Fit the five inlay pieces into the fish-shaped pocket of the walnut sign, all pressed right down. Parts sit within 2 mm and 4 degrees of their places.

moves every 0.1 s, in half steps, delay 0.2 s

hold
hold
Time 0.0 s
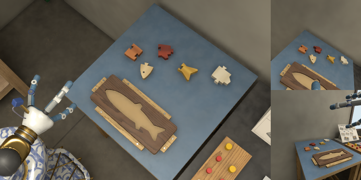C569 R429725336545518587588506453142t500418647i571541647m429541647e350722218

Re511508494
Re518514489
Re518514489
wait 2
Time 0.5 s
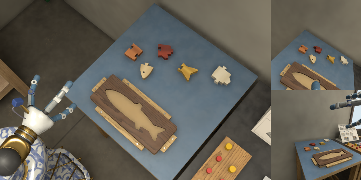C569 R429725336545518587588507453142t500418647i571541647m429541647e353724216

hold
B502499500
B508495500
B517490500
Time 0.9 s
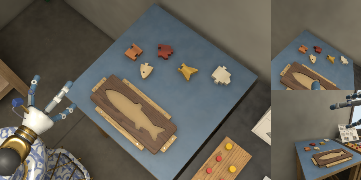C569 R429725336545518587588506453142t500418647i571541647m429541647e353725216

B527484500
B536478500
B541475500
B545473500
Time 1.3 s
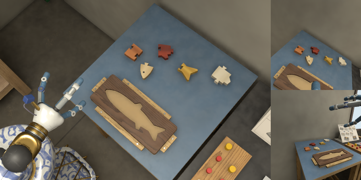C569 R442725339545518587588506453142t500418647i571541647m429541647e366725220

B547472500
B545472500
B542475500
B536479500
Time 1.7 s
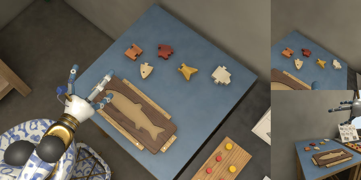C569 R466725346545518587588507453142t500418647i571541647m429541647e388725226

B527484500
B517489501
hold
hold
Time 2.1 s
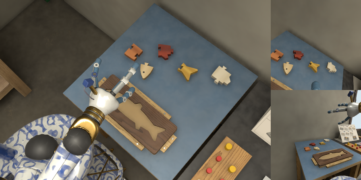C569 R478725349545519587588507453142t500418647i571541647m429541647e401725229

hold
R506500501497500495500
R519504507487502482500
R536506516473506457500
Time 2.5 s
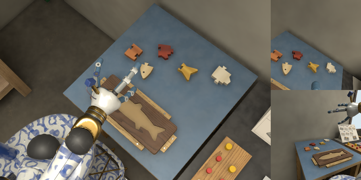C569 R479725349546519587588502453142t500418647i571541647m429541647e402724230

R553508525456504434500
R557510534444500418500
R552512541439494415500
R538516543442490424500
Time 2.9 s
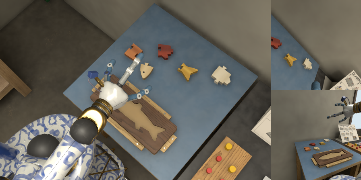C569 R490727355557522579574444462142t500418647i571541647m429541647e403711240

R525514534457490442500
R511508520475492468500
R505504509
hold
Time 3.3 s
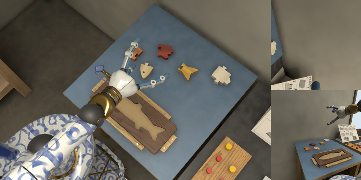C569 R494729361560523577550414486142t500418647i571541647m429541647e404701253

hold
hold
R500500500500502500500
R504498501498504500500
R511498506498508500500
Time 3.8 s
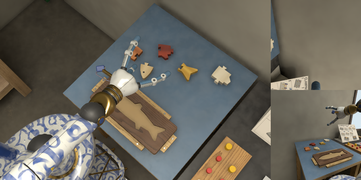C569 R495730361560523577550414486142t500418647i571541647m429541647e403700254

R521502509498512502500e473466565
R530514517495516505500e473460589
R539528523494518509500e485458607
R549548524497518516500e503462620
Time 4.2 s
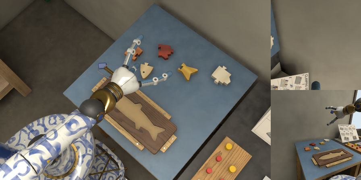C569 R498730362565525572550415484142t500418647i571541647m429541647e399694267

R559574524498518522500e524468627
R564598520499518528500e549480623
R565614513504518535500e569492611
R561624502508518538500
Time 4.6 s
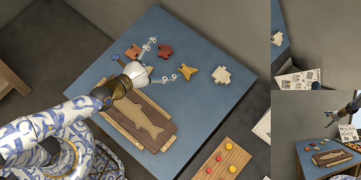C569 R511746368570538561561423478142t500418647i571541647m429541647e404687293

R552624492512520540500
R540614488514518539500e588516545
R531594487513516533500e580518521
R520572487512512524500e562518508
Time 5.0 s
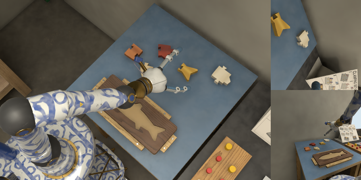C569 R522773368564553556576446464142t500418647i571541647m429541647e423689309

R509544493510508516500
R503518496
R500502498500500502500
R500500498
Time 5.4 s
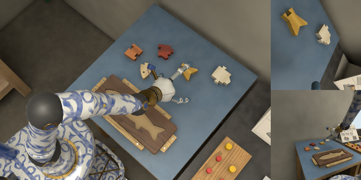C569 R525784366561557556580459455142t500418647i571541647m429541647e432692310

hold
Rt500501500i499500500m501500500
R510502504t500507500i494497500m506497500
R525506510500500498500t500512500i490494500m510494500
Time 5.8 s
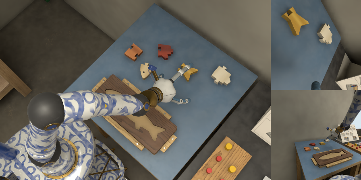C569 R525784366560557556580459456142t500418647i571541647m429541647e432692310

R548512518502500498500t500511500i490494500m509494500
R567516525502500498500t500509500i491495500m509495500
R588522531503500496500t500506500i491495500m509495500
R603526537505500495500t500505500i497498500m503498500
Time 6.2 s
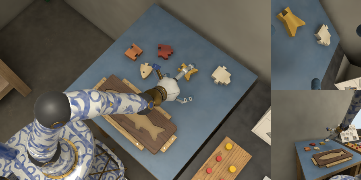C569 R533786368561557556580459455123t500430647i560535647m440535647e441696313

R611528540505500495500t500505500i497498500m503498500
R613528541505502495500t500497500i498499500m502499500
R601528537505502495500t500506501i484491500m516491500
R590528531505500495500t500500499i499499500m501499500
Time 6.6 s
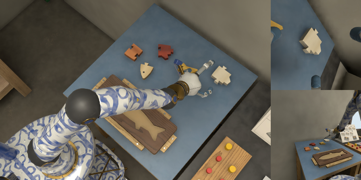C569 R555792377562554557579458455110t500437647i554532647m445531647e460709317

R566526521t500506500i496497500m504497500
R539524510t500500499i506504499m494504499e526538516
R517514507e509518518
Re503506509
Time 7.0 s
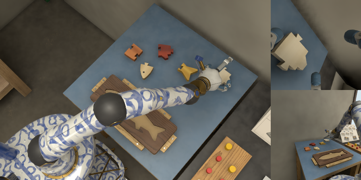C569 R572798382563551559578458454099t500440647i548528647m451528647e471722320

Ri502501500m498501500
hold
hold
hold
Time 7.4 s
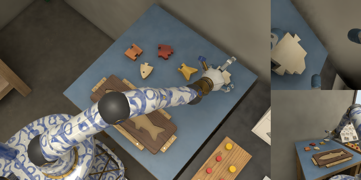C569 R573799383563551559578457454105t500439646i552531647m447531647e471722321

hold
R500498500500500498500
hold
hold
hold
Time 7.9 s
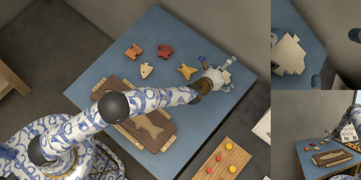C569 R573799383564550559577456454105t500439646i552531647m447530647e471722321

R502512500
R504524501
R504532501
R502534500t500504500i498498500m502499500
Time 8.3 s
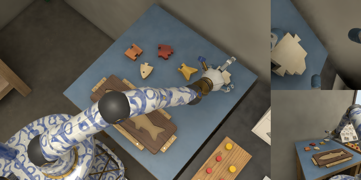C569 R574802383563550559577457454105t500439646i552530647m447530647e472724322

R500528500t500506500i496497500m504498500
R500520500
R500510500i496498500m504498500
Rm503498500
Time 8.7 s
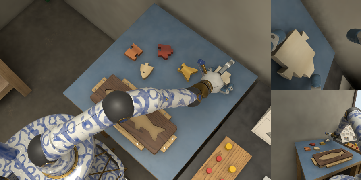C569 R574808383563550559577456454097t500444646i549528647m450529647e474727323

Rt500498500m502499500
Rt500502500i493496500m507496500
Ri496498500m504498500
Rt500508500i496498500m508495500
Rt500499500i496498500m499500500
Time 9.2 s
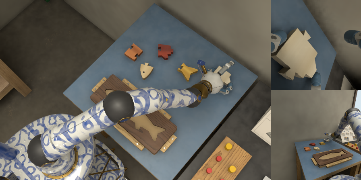C569 R574808383564550559577456454088t500445646i544525647m456526647e474728323

Rm499500500
Ri496497500
Rt500503500m504497500
Rt500509500i492496499m510494499
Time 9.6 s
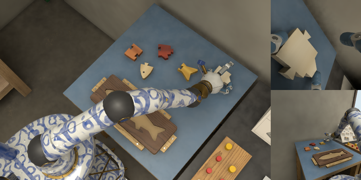C569 R574808383564550559577456454086t500445646i540523647m455526647e474728323

Rt500513499i487493497m515491498
Rt500513499i488493497m515490498
Rt500515498i490494497m515487497
Rt500515498i494496499m513485497
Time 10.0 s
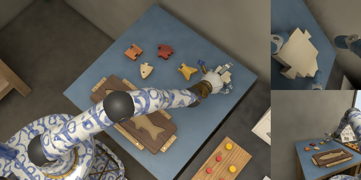C569 R574808383564550559577456454073t500448646i529517644m461528646e474728323

Ri497498500m512484497
Rm512483497
hold
R498492500t500514499m511482497
R498478500
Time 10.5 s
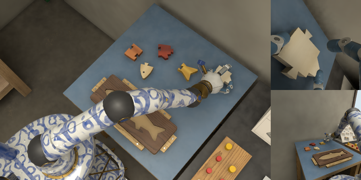C569 R574808383564550559577456454068t500449646i524513644m461528646e474728323

R489462494500494500500
R468450487500484500500
R439450474500470502500
R409466461500454502500m511481497
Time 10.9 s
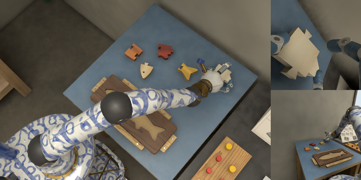C569 R569799381559550564580456460068t500449646i524513644m461527646e471722319

R390482454502444502500
R384490453501440504500
R380496450499438504500
R382500450500438502500
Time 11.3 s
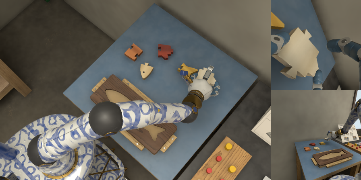C569 R548795374534550580589457489068t500449647i524513644m460527647e466713308

R380500452500436502500
R380500452499436504500
R380500452499436504500
R380500452499436504500m511482497
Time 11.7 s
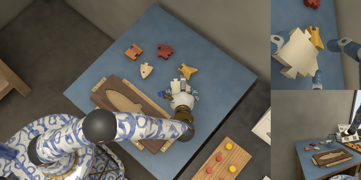C569 R521796364497551586585457529068t500449647i524513644m460527647e463710303

R384500455499438504500
R384502455500438502500
R395506459500444502500e496496497
R412510467500452502500
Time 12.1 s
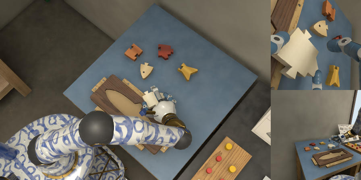C569 R495796354460552576565458563069t500449647i524513644m459526647e461708302

R437512478500464502500
R463518488500480502500
R483518493500490502500
hold
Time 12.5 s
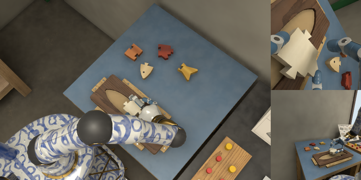C569 R480799348442552563547458578069t500449647i524513644m459526647e461708302

hold
hold
R500500500
R500502500
R502506500500500502500
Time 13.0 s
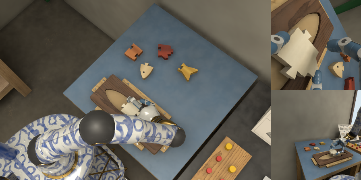C569 R480800348441551562546459579069t500449647i524513644m459526647e462709302

R502508500
R502510500
R500510500m511482497
R500510500
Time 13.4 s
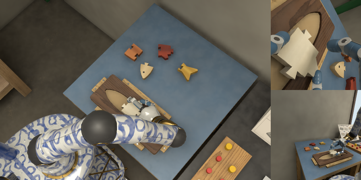C569 R480802348440551562546459579069t500449647i524513644m459526647e464710303

R500510500
R500510500
R500510500
R500508500
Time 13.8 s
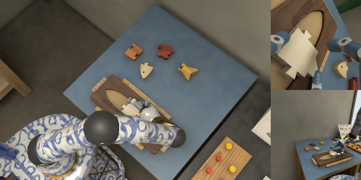C569 R480804348440551562546459579069t500449647i524513644m459526647e465711303

R500506500
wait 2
R500500500t500510499m509491499
R500500502t500502500m502497500
R498498502t500499500i501500500m499500500
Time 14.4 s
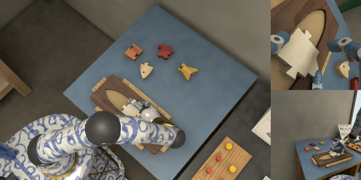C569 R480805348440551562546459579069t500449647i524513644m459527647e465712303

R498496502t500498500i502501500m498500500
R498494502t500498500m498500500
R500494502t500498500i503502500m498500500
R500492500t500494500i509506501m494502500
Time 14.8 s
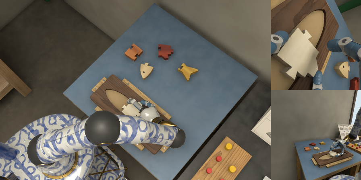C569 R480805348440551562546459579072t500446647i525514644m458528647e465711303

R500490500t500489500i520512503m489504500
R499480504i524514503
R499470516t500495500i519511502m495501500
R500472549500498498500t500501500i511506500
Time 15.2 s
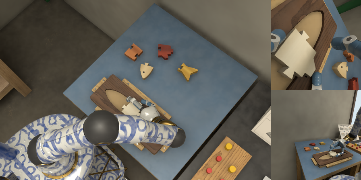C569 R480802349440551562546459579099t500436647i542524647m448531647e463710303

R499478581498496498500t500509500i497498500m501498500
R499486607496496497500t500511500i497498500m506496500e498502538
R498492625499496496500t500508500m509495500
R499496632499496494500t500503500i497498500m504498500
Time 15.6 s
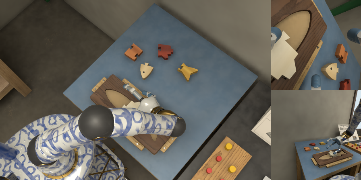C569 R480797365439553559544460580099t500443647i548528647m448530647e461709309

R499500632497496493500m504498500
R497502631499496494500i497498500
R497504631499496494500t500502500
R499506617499498496500t500503500
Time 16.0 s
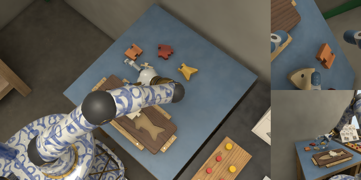C569 R480797390439556556539460583091t500445647i546526647m454527647e463714323

R500510599499498496500t500501500i497499500m503498500
R499516567t500505500i492496499m508495499e509534532
R500520536t500502500i498499500m502499500
R502514512502502498500t500501500i502501500m498501500
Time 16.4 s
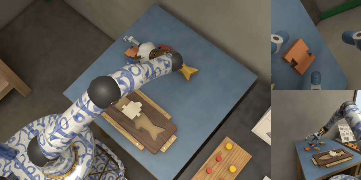C569 R479799413438559552535460585086t500447647i544525647m457525647e465722335

R502506502
hold
hold
hold
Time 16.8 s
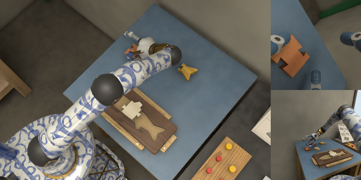C569 R479801416439559553535459584085t500449647i544525647m456525647e465724335

hold
R498512500
R496524499
R498530500
R498532500500498500500t500503500i498499500m502499500
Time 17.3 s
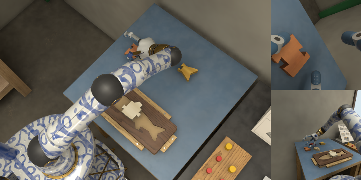C569 R479803416439559554535459584085t500449647i544525647m456525647e466725336

R498528500t500505500i496498500m504498500
R500520500
Rt500501500i499500500m501499500
R500502500t500504499i494497499m506497499
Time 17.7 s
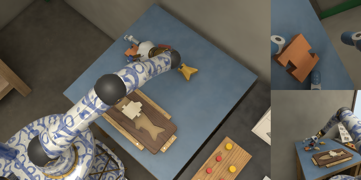C569 R479809416439559553534459585080t500453647i542524647m458524647e468728337

Rt500502500i498499500m502499500
Rt500507500i494496500m506496500
Rt500511500i491495500m509495500
Rt500503499i495497499m505497499
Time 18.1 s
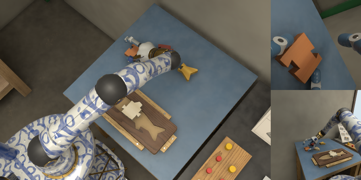C569 R479810416439559553534459585072t500456646i538522647m462522646e468728337

Rt500505499i492495498m510493498
Rt500509498i490494497m514489496
Rt500510498m512489497
Rt500515497i491495497m513487496
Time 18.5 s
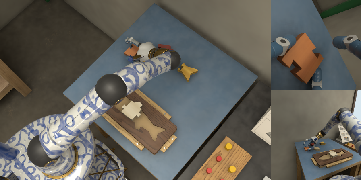C569 R479810416439559553534459585062t500458647i530517645m466522646e468728337

hold
Ri497498499m511485496
Rt500513497m511484496
R500496500
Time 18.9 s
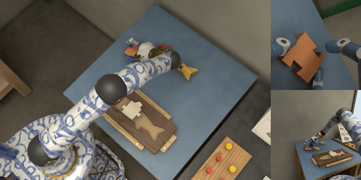C569 R479810416439559553534459585052t500459647i520511642m468524646e468728337

R500484500
R500470500500502500500m510483496
R499452496500512500500
R500440490500526500500
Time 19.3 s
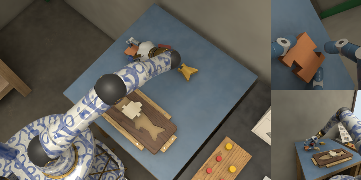C569 R479806416440559554536459584052t500459647i520511642m468523646e467726337

R499446482500544500500m510482496
R498460477502560502500e447416437
R498476475504568503500
R499486471504570503500
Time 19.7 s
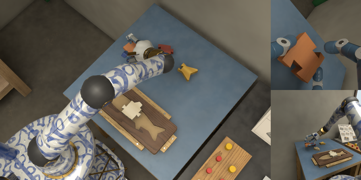C569 R479795413463557573564459565053t500459647i520511642m466522647e457710327

R496492473504568503500
R494494475504568501500
R496498473504570501500
R494500473502568500500
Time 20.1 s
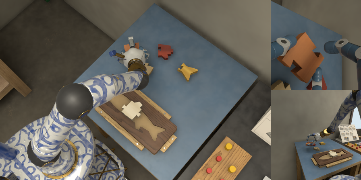C569 R480794408504554584588458522053t500459647i520511642m466522647e444698317

R496500475502566498500
R496498475505564497500
R496498475505564497500
R496496473503566496500
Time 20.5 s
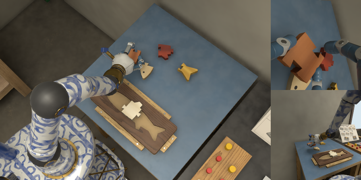C569 R480794402539552576589459483053t500459647i520511642m466522647e429693319

R497496471501568496500m511482495
R497496467501570496500
R496498465498572498500
R494498463498572500500
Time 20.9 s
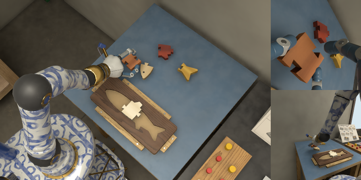C569 R479793393574551545566459438053t500459647i520511642m465522647e420692325

R491498458498574500500
R488498451498574502500
R487498445499574504500
R485498441501572506500
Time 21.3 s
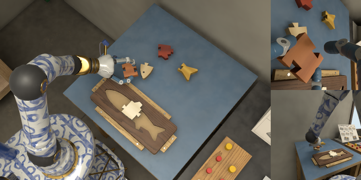C569 R477794381585553501526459413053t500459647i520511642m465521647e417694332

R485500433503570509500
R482502426505568509500
R483504428503562509500
R486508437503554507500
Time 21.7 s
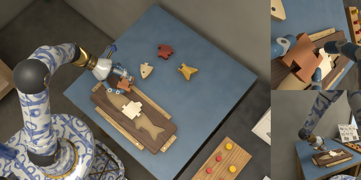C569 R473794367574559467489462408053t500459647i520511642m465521647e418696335

R489514456502540502500
R496520475500522500500
R500518490500510500500
hold
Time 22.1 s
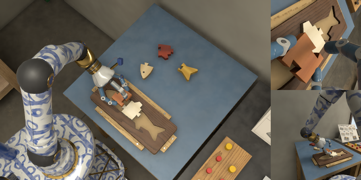C569 R470798356559562449464463414053t500459647i520511642m465521647e421697337

hold
hold
R500500500
R498502498498500498500
R499504496
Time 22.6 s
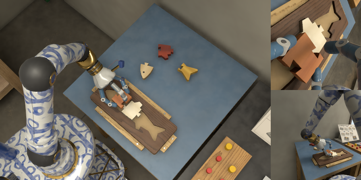C569 R470799355558562448463463415053t500459647i520511642m465521647e421698338

R499506496496498497500
R497508495
R498508498
R500508500
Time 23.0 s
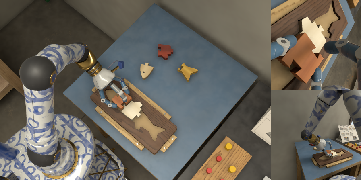C569 R469800355560560447463462415053t500459647i520511642m465521647e421699340

R500510500
R500510500
R500508500
R500508500
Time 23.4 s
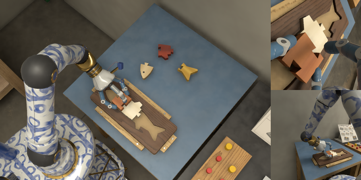C569 R469802355560560447463462415053t500459647i520511642m465521647e422700341

R500508500
R500510500
R500510500
R500508500
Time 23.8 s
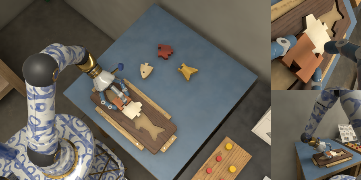C569 R469805355560560447463462415053t500459647i520511642m465521647e423701343

R500508500
R500506500
hold
R500502500
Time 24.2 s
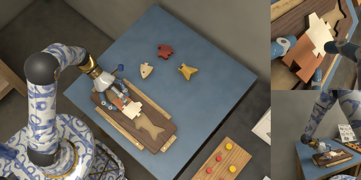C569 R469806355560560447463462415053t500459647i520511642m465521647e423701344

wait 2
R500500498t500506499m507492498
Rt500499500m500500501
R502498498i501501500m499500500
R502496498t500498500i502501500m499500500
R500494500t500498500i503502500m498500499
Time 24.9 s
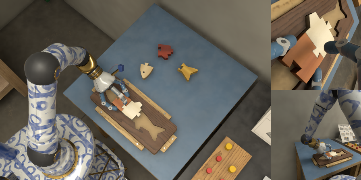C569 R469806354560560447463462415056t500458647i520511642m464523647e423701343

R500494500t500498500m498501500
R500492500t500492500i513508503m493503500
R502490500t500490500i520511504m492504500
R502480502t500493500i519511503m494502499
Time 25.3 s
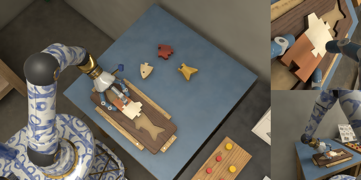C569 R469805354560560447463462415064t500454647i524514643m461524647e423701343

R507472507500496500500t500499500m498500499
R525472530500488498500t500501500i506504500
R546476556498480498500t500499500i504503500m499501500
R559484574496472499500i503502500
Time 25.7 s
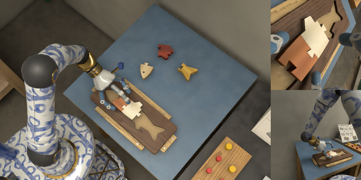C569 R471801356561560449465462414085t500448647i542524646m456526646e422699340

R569490586498468498500
R576496593498464498500m499500500
R578500596498462498500
R576502595501462496500
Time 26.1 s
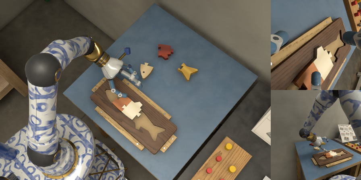C569 R487797376572558463486460409089t500447647i545526646m455527646e426703345

R576502595501462496500
R576502593500462498500
R576502593500462498500
R566506582501466496500
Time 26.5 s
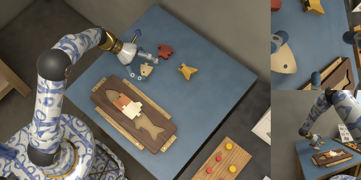C569 R502797394580557480506459409089t500447647i545526646m454526646e432709350

R555508570501472496500
R537514549500480498500
R522518526502486498500
R509512510
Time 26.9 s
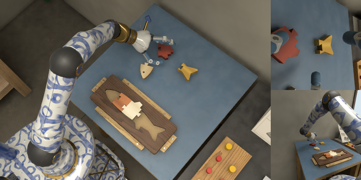C569 R516799412583556497525458413089t500447647i545526646m454526646e437715354

hold
R500500502
hold
R500502500
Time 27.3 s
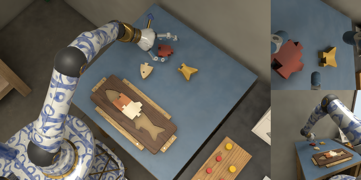C569 R517801414584555501528458413089t500447647i545526646m454526646e438716355

R500512500
R502522502
R502530502
R502534500500498500500t500503500i497498500m503499500
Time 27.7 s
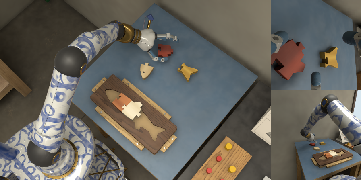C569 R517803414584555501528458413089t500447647i545526646m454526646e438718356

R500528500t500505500i495497500m505497500
R500520498t500505500
Rt500501500i498499500m502499500
R500502500t500505500i493496500m507496500
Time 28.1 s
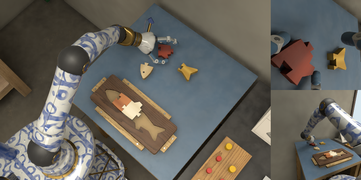C569 R518810414584555501529458414080t500451647i541524646m458524646e439721358

Rt500502500i498499500m502499500
Rt500506499i493496499m507496499
Rt500510499i489494498m511493498
Rt500512498i486492497m515491497
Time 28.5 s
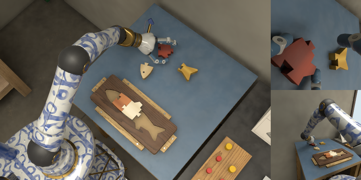C569 R518810414584555501529458414071t500455646i536521646m462522646e439721358

Ri490494498m513491497
Rt500514497i491495498m514487496
Rm512485497
Rt500514498m511485497
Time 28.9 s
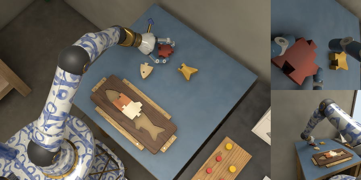C569 R518810414584555501529458414058t500457646i524514644m467524646e439721358

Ri499499500m510484497
hold
R500492500
R500476500m511483496
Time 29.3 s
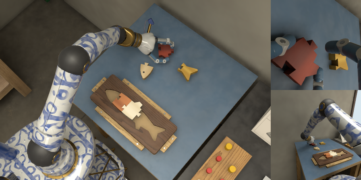C569 R518809414584555501529458414056t500458647i521512643m467524646e439721358

R496458489500504500500
R490442472500508502500
R483442444500514502500
R472454412500524502500m510482496
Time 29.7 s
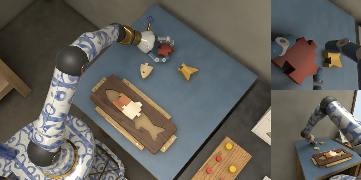C569 R516800410583556498526459413056t500458647i521512643m466524646e438716354

R463470389500530502500
R459484380500534502500
R459494376502536502500
R459498376502536502500
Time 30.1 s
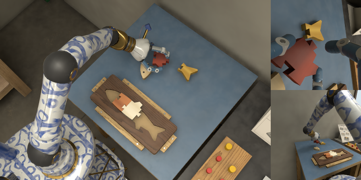C569 R509795389581557484510460409056t500458647i521512643m466523647e432705344

R460498374500536502500
R460500374500536502500
R461502378501534504500
R459502376501536504500
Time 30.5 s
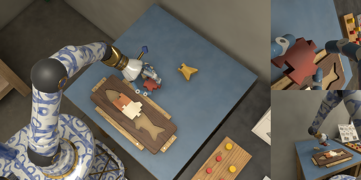C569 R499795358573558464485462409056t500458647i521512643m466523647e428698335

R464504387500532502500
R470508410500526502500m510482496
R478514436500520502500
R488520462500514500500
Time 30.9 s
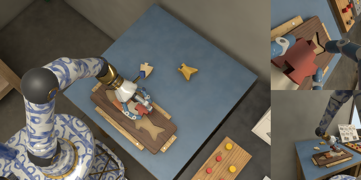C569 R492796338564560452469462413056t500457647i521512643m465523647e424694327

R495518483
hold
R500502498
R500500500500500502500
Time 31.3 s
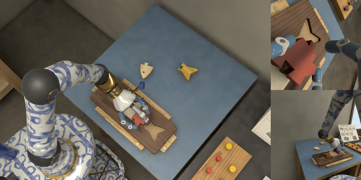C569 R490799333561560448464462415056t500457647i521512643m465523647e425694328

hold
hold
hold
R500502500498500500500
R500504500
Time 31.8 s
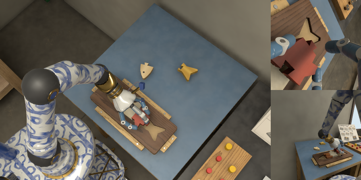C569 R490799333561560448465462415056t500457647i521512643m465523647e426694328

R500508500498500498500
R500510498
R500510500
R500508500
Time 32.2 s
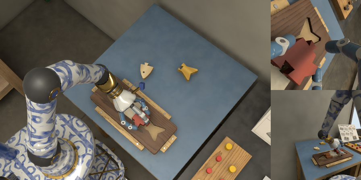C569 R490800332561559447464461415056t500457647i521512643m465523647e427695330

R500508500
R500508500
R500510500
R500510500
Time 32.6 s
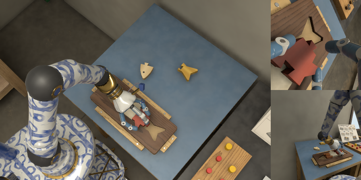C569 R490802332561559447464461415056t500457647i521512643m465523647e428696331

R500510500
R500508500
R500508500
R500510500
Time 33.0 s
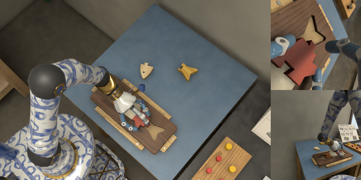C569 R490805332561559447464461415056t500457647i521512643m465523647e429697333

R500510500
R500506500
hold
hold
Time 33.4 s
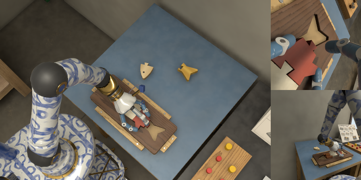C569 R490806333562559447464461415056t500458647i521512643m464523647e430698334

R500502498t500506499m507492499
R500500498t500499500m501500500
Ri501501500m499500500
R502498498t500498500i502501500m499500500
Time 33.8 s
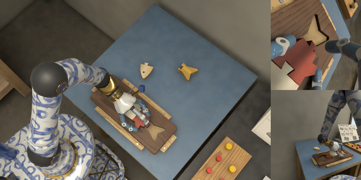C569 R490806333562559448464462415057t500458647i521512643m464524647e429698334

R502496498t500497500i503502500m498500500
R500494498t500497500i503502500m498500500
R500492498t500492500i513508502m492502499
R500490500t500491500i520511503m491503499
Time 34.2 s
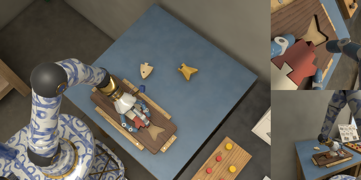C569 R490806332561559447464461415062t500455647i523513643m462525647e429698333

R505480507t500494500i518510503m494502500
R512470516t500498500i512507501m498500500
R523478534
R533492548
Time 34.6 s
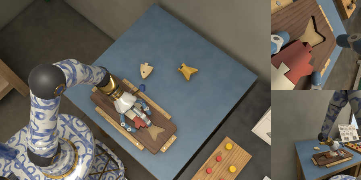C569 R491802333561559447464461415086t500447647i541524646m454527647e428696331

R525510545
R512522528
R504516513
R501506504
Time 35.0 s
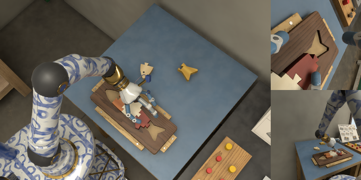C569 R496803342561559447464461415088t500447647i545526646m456528646e431700336

hold
hold
R504488503i501501501m496496501
R510476512t500503500i497498501m499493501
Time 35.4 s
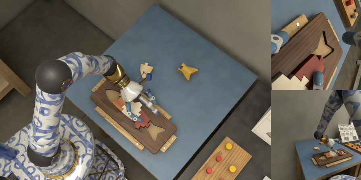C569 R496803343561559447464461415088t500447647i545526646m458530646e432700337

R527476533500500500500t500508500i492495500m507494500
R545480558t500512500i490494500m510495500
R560486579t500512500i490494500m511495500
R568492592500500500500t500511500i491495500m510495500
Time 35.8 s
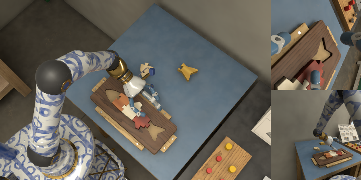C569 R502798350561559447464460415074t500454647i539522647m460522647e433701338

R573498597t500503499i495497499m505497499
R575500599t500501500i499499500m502499500
R575502599500500498500t500502500i498499500m502499500
R574506595t500507499i493496498m508496498
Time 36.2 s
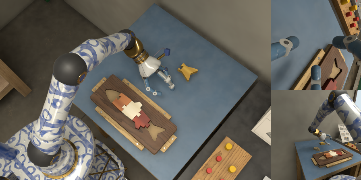C569 R520797373560559446463460416057t500463646i532518646m468518647e443714349

R565512586500498500500t500503500i498499500m502499500
R554516570t500503499i495497499m505497499
R535522546t500499501i502501501m497501501
R519524521
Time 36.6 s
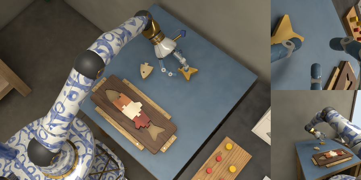C569 R532800390559560445463459416047t500467646i527516646m473516646e451734360

R507514507
Rt500499500m499501500
hold
R500500500
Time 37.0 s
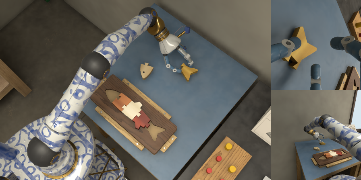C569 R534803392560559446464459416051t500466647i529517646m471517647e453740362

R500502500
R500512502
R500524502
R500530502
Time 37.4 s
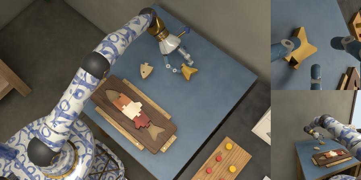C569 R534804392560559446464460416052t500466647i529517646m471517646e453740363

R500530500t500503500i498499500m502499500
R500526500t500505500i496498500m504498500
R500520500t500505500
R500510500t500501500i499499500m501499500
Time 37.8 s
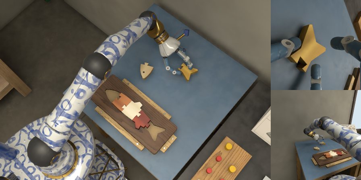C569 R534811392560559446464460416046t500469647i527516646m473516646e453744364

Rt500505498i494496498m506496498
Rt500501500i499499500m501499500
Rt500505499i495497499m505497499
Rt500507498i492496497m508495497
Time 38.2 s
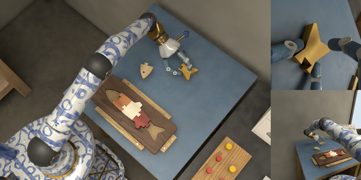C569 R534811392560559446464460416038t500472646i523513645m476514646e454744364

R500500500t500511497i488493495m513493495
Rt500509497m511493495e493500505
Rt500509497i493496498m510491496
Rt500509497m509488495
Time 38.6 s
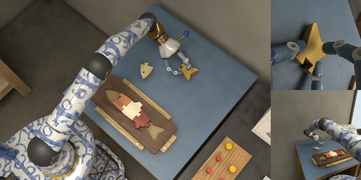C569 R534812392560559446464460416026t500476645i513507641m481515645e453745364

Rm508488496
R500496500t500510497
R500484500
R499468496
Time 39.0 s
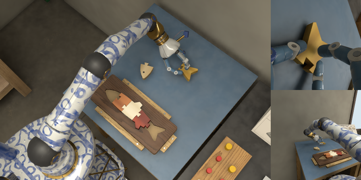C569 R534811392560559446464460416024t500476646i510506641m481515645e453744364

R491448482m508487495
R478438462
R461446431
R445462402500502498500m508486495
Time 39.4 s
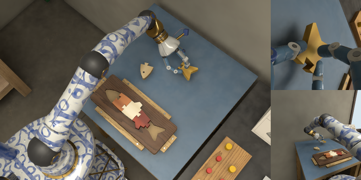C569 R531800386560559446464460416024t500476646i510506641m481515645e451734361

R435478386500504498500
R432490384
R432496384500504502500
R432498384500506502500
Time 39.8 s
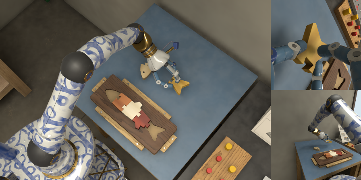C569 R517796362561558446463461416024t500476646i510506641m480514646e441711347

R434500382502506500500
R437502388
R445506402
R454512422500504502500
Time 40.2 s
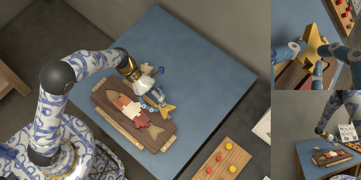C569 R503797338560559446461463416024t500476646i510506641m480514646e432698333

R472518451m508486495
R486520473
R495514491
R498504498498502500500
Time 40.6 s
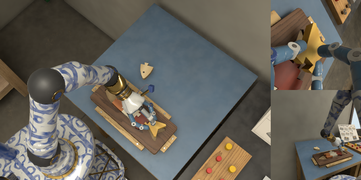C569 R497800328559559445460462416024t500476646i510506641m479513646e429696329

R500500500
hold
hold
hold
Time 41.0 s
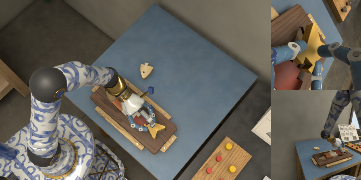C569 R497801328559559445460462417024t500476646i510506641m479513646e430696330

R500500500
R500502500498498498500
R500504500494498497500
R500508500494498497500
R500510500496498497500
R500510500
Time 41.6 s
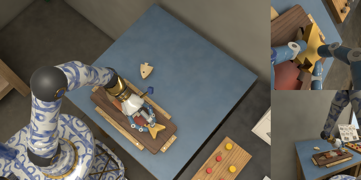C569 R497801328560556444460460417024t500476646i510506641m479513646e431697332

R500510500
R500510500
R500508500
R500508500
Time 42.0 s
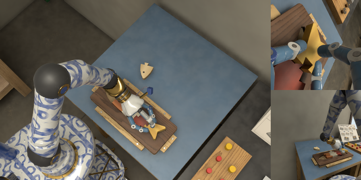C569 R497804328561555444460460418024t500476646i510506641m479513646e432699334

R500510500
R500510500
R500510500
R500510500
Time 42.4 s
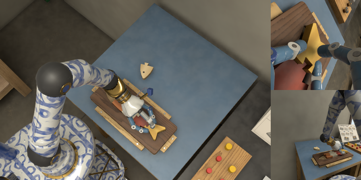C569 R497806328561555444460460418024t500476646i510506641m479513646e433700335

R500508500
R500510500m507486494
R500510500
hold
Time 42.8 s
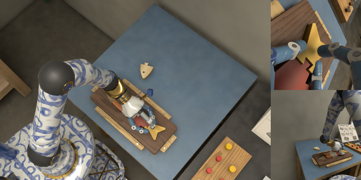C569 R497808328561555444461460417024t500476646i510506641m481514646e434701336

Rm503484496
hold
hold
R500504498t500505498m503494498
Rt500499500m501500500
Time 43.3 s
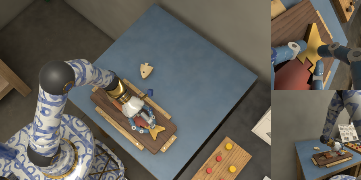C569 R497808328561556444461459417023t500476646i510506641m482515645e434701336

R500502498i501501500m499500500
R500498498t500498500i502501500m498500500
R500496498t500498500i503502500m497500500
R500494498t500497500i503502501m497500500
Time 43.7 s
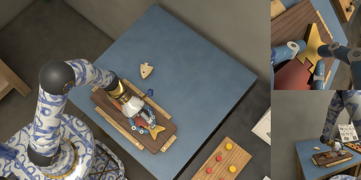C569 R497808328561556444461460417027t500473646i511506641m481516645e434701336

R500492500t500492500i513507503m490503500
R500490500t500493500i514508504m491502501
R504482501i513508504m493501501
R512474502i508505503
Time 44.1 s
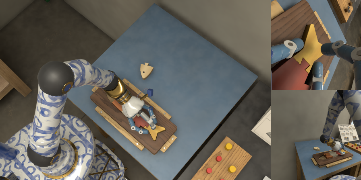C569 R497806328561555444460460417046t500466646i523513644m473518646e433700335

R531478507i505503501
R547492512m499499500
R537510512i502501500
R513520508m499500500
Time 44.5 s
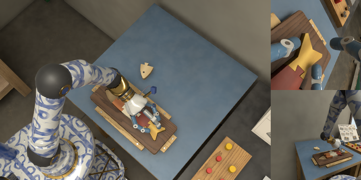C569 R503802330561556443460460418051t500465646i529517646m471517646e434700334

R501514504
R500506502
Rm496498501
hold
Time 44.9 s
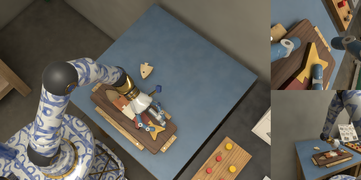C569 R505805331561555443460459418051t500465646i529517646m474519646e436702336

R500500500m495497501
R502488502500498500500m494497501
R501474508500492498500t500497500i503502500m490498501
R501468529500476498500t500491500i508504500m489503500
R503470553498458498500t500489500i510506500m491506500
R505478572497444495500m495506500
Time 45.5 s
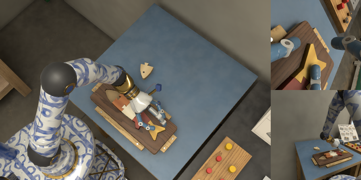C569 R505801333564555447464460416057t500464646i531518646m467517647e433699333

R503486580495436491500
R501492581497432491500
R499496581499430492500
R495500578501430494500
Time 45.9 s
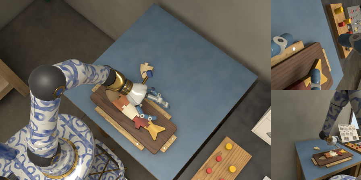C569 R507797349583551477500458409075t500454646i539523646m460523647e428696330

R491500578500428498500
R488500575500428502500
R482502570499428506500
R479502567499428508500
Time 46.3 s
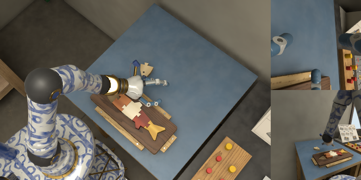C569 R506796370584548526548456424076t500454646i540523646m460523647e428694326

R478502563496428510500
R476502561494428511500
R475504557490432511500
R476508549490438509500
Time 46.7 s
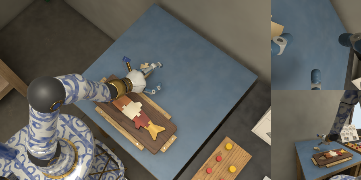C569 R501797383562553558579457456076t500454646i540523646m460523647e432694319

R479510541493446507500
R485514528495462503500
R491516517500478502500
R494510509502488502500
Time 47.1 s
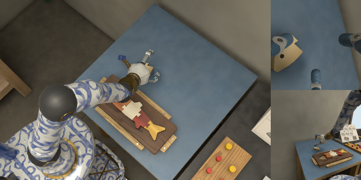C569 R495799394531560574591459494076t500454646i540523646m460523647e441696316

R500504502
R500500500500500500500
hold
hold
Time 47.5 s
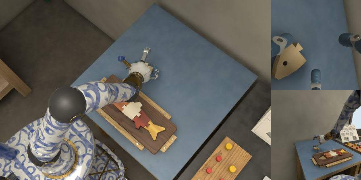C569 R494801396525560576592460501076t500454646i540523646m460523647e443697316

R502512500
R502526500
R502534500
R500536500t500503500i498498500m502498500
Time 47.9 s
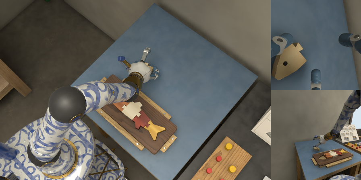C569 R494803396525560576592460501076t500454646i540523646m460523647e445699317

R500530500t500505500i496497500m504497500
R500520500m504497500
R500510500t500501500i499500500m501500500
Rt500504500i495497500m505497499
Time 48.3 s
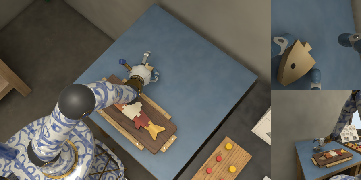C569 R495810396525560576592460501069t500458646i537521646m463521647e450702320

Rt500502500i498499500m502499500
Rt500503500i497498500m504498500
Rt500507499i492495499m509495499
Rt500505500i496498500m504498500
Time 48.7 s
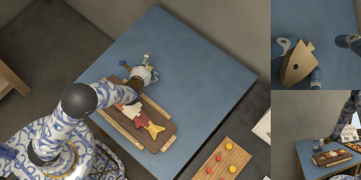C569 R495810396525560576592460501063t500460646i534520646m466520647e450702320

Rt500499500i496498500m499500500
Ri497498501
hold
Ri496498500
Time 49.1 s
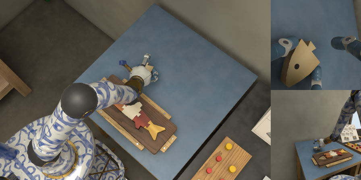C569 R495810396525560576592460501058t500461647i529517646m467520647e450702320

Rt500504500i497498499m505497499
Rt500509499i492495497m511494498
Rt500513497i488493495m516491495
hold
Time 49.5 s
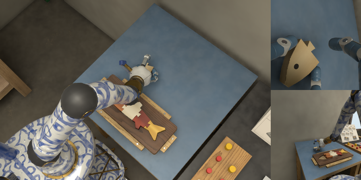C569 R495810396525560576592460501054t500462647i525515646m468519646e450702320

Rt500513497i492495497m513487495
Ri496498499m510485496
hold
Rm509484496
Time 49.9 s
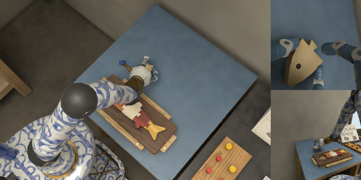C569 R495810396525560576592460501041t500464646i514508642m473521646e450702320

R500496500
R500486500
R498470500500502500500
R494450497500510500500m509483495
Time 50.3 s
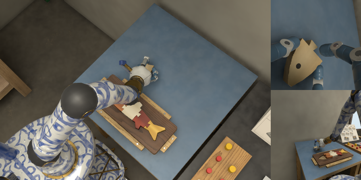C569 R495809396525560576592460501040t500464647i513507641m472521646e449702319

R491436492502522498500
R483444491509538497500e414464506
R480460489513552494500
R478476486514558490500
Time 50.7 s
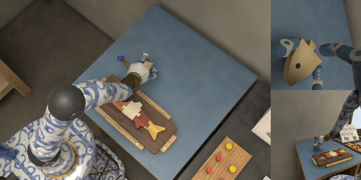C569 R493797395538557572590460485041t500464647i512507641m471520646e435694318

R477486480512558488500
R475494478510562487500
R472496475508568487500
R466498470504570488500
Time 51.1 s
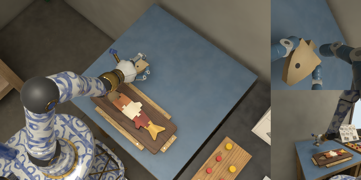C569 R489793391566548558575458450041t500464647i512507641m471519646e423692324

R463500466499572494500
R459502463498572502500m509484495
R456504460499572508500
R454504458500572514500
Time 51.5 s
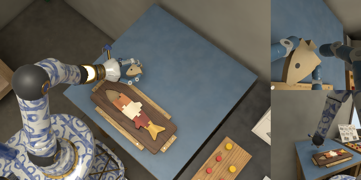C569 R482792384588543519539457419041t500464647i512507641m471519646e417695334

R452504456501570520500
R451506453505568521500
R453510454509564520500
R456512456509558518500
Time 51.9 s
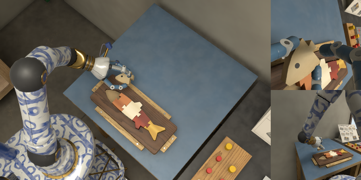C569 R472794373581554476499461408041t500464647i512507641m470519646e416697338

R464514460508550513500
R475518470505538509500
R486522484501522504500
R493518493500512502500
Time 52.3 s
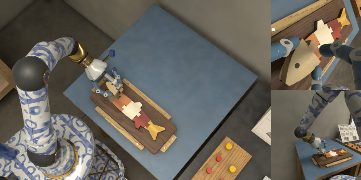C569 R462797364560564453467465412041t500464647i512507641m470519646e417697339

R498508498
R500502498
hold
R500500500
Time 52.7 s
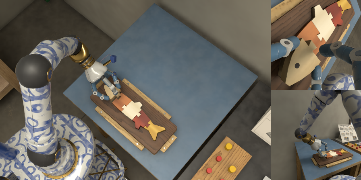C569 R461800362555565448461465415041t500464647i512507641m470519646e418699341

R500500500
R500502498500498498500
R500504498500496498500
R500506498500496500500
R500508498500496500500
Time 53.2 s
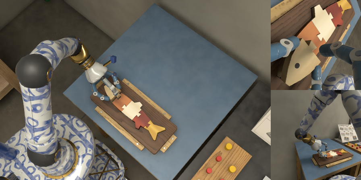C569 R461801362557565449462465414041t500464647i512507641m470519646e418699341

R500508498
R500508498
R500510500
R500510500
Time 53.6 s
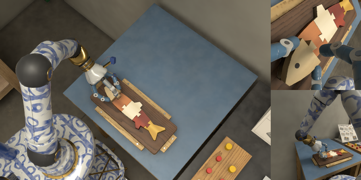C569 R461802361557565450464465414041t500464647i512507641m470519646e418699341

R500508500
R500508500
R500510500
R500510500
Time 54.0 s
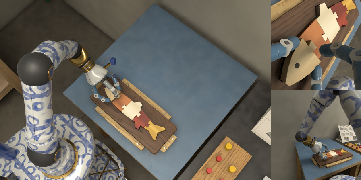C569 R461804361557565450463466414041t500464647i512507641m470519646e419700343

R500508500
R500508500
R500510500
hold
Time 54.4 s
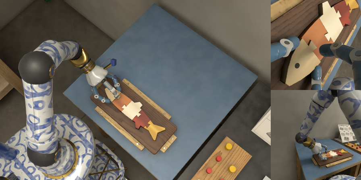C569 R461807361557565450464465414041t500464647i512507641m470519646e419701344

hold
Rt500510497m507488497
Rt500503499m502496499
R500500500t500499500m499500500
R500498500i501501500m499500500
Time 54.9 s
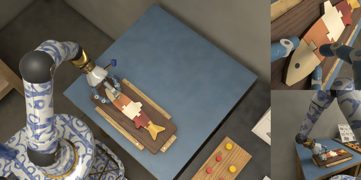C569 R461807361557565450463466414042t500464647i512507641m470519646e419701345

R500496498t500498500i502501500m498500500
R500494498t500498500i503502500m498500500
R500492500t500494500i508505502m495502500
R500488500t500490500i520512504m490505500
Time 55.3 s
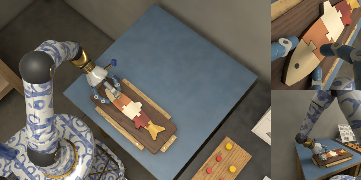C569 R461806361557565450464465414047t500461647i515509641m467520646e419701344

R500478500t500492500i522512504m492504500
R502462502t500501500i514507503m500499500
R511446518498502500500t500499500i511506501m498500500
R522432538t500493500i511506501m494503500
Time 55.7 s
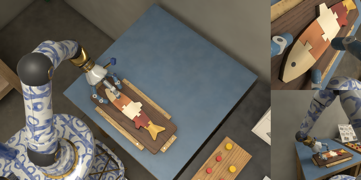C569 R461801362557565450464466413072t500453647i534520646m460524647e418699341

R533438556498502502500t500486500i514509501m488507500
R541446570498504502500t500483500i516509500m485509500
R548456577t500483500i516510500m484509500
R550460581498502500500t500484500i517509500m484509500
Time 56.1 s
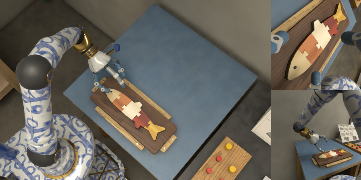C569 R468788373555565448462464415098t500442647i548528647m450529647e420699341

R548464579498502500500t500482500i516509500m484509500
R545470572498502502500t500489500i513507499
R537476557498502500500t500492499
R526484539
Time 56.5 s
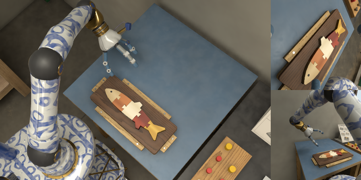C569 R479779391553565445461462416142t500420647i570540647m430541647e425707351

R511492518t500499499
R503498505500500500500
hold
hold
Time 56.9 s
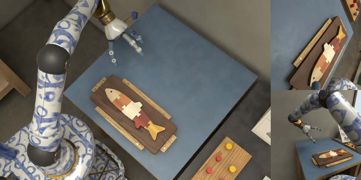C569 R481778394553565445460462417142t500418646i571541646m429541647e427711355

hold
hold
hold
hold
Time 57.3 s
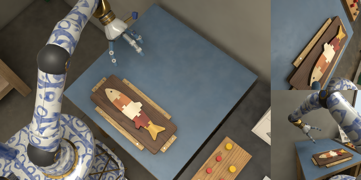C569 R481778394553565445460462417142t500418646i571541646m429541647e427711355

hold
hold
hold
hold
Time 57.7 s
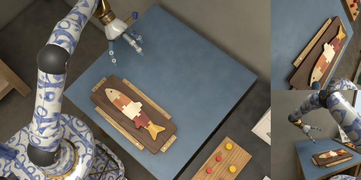C569 R481778394553565445460462417142t500418646i571541646m429541647e427711355

done
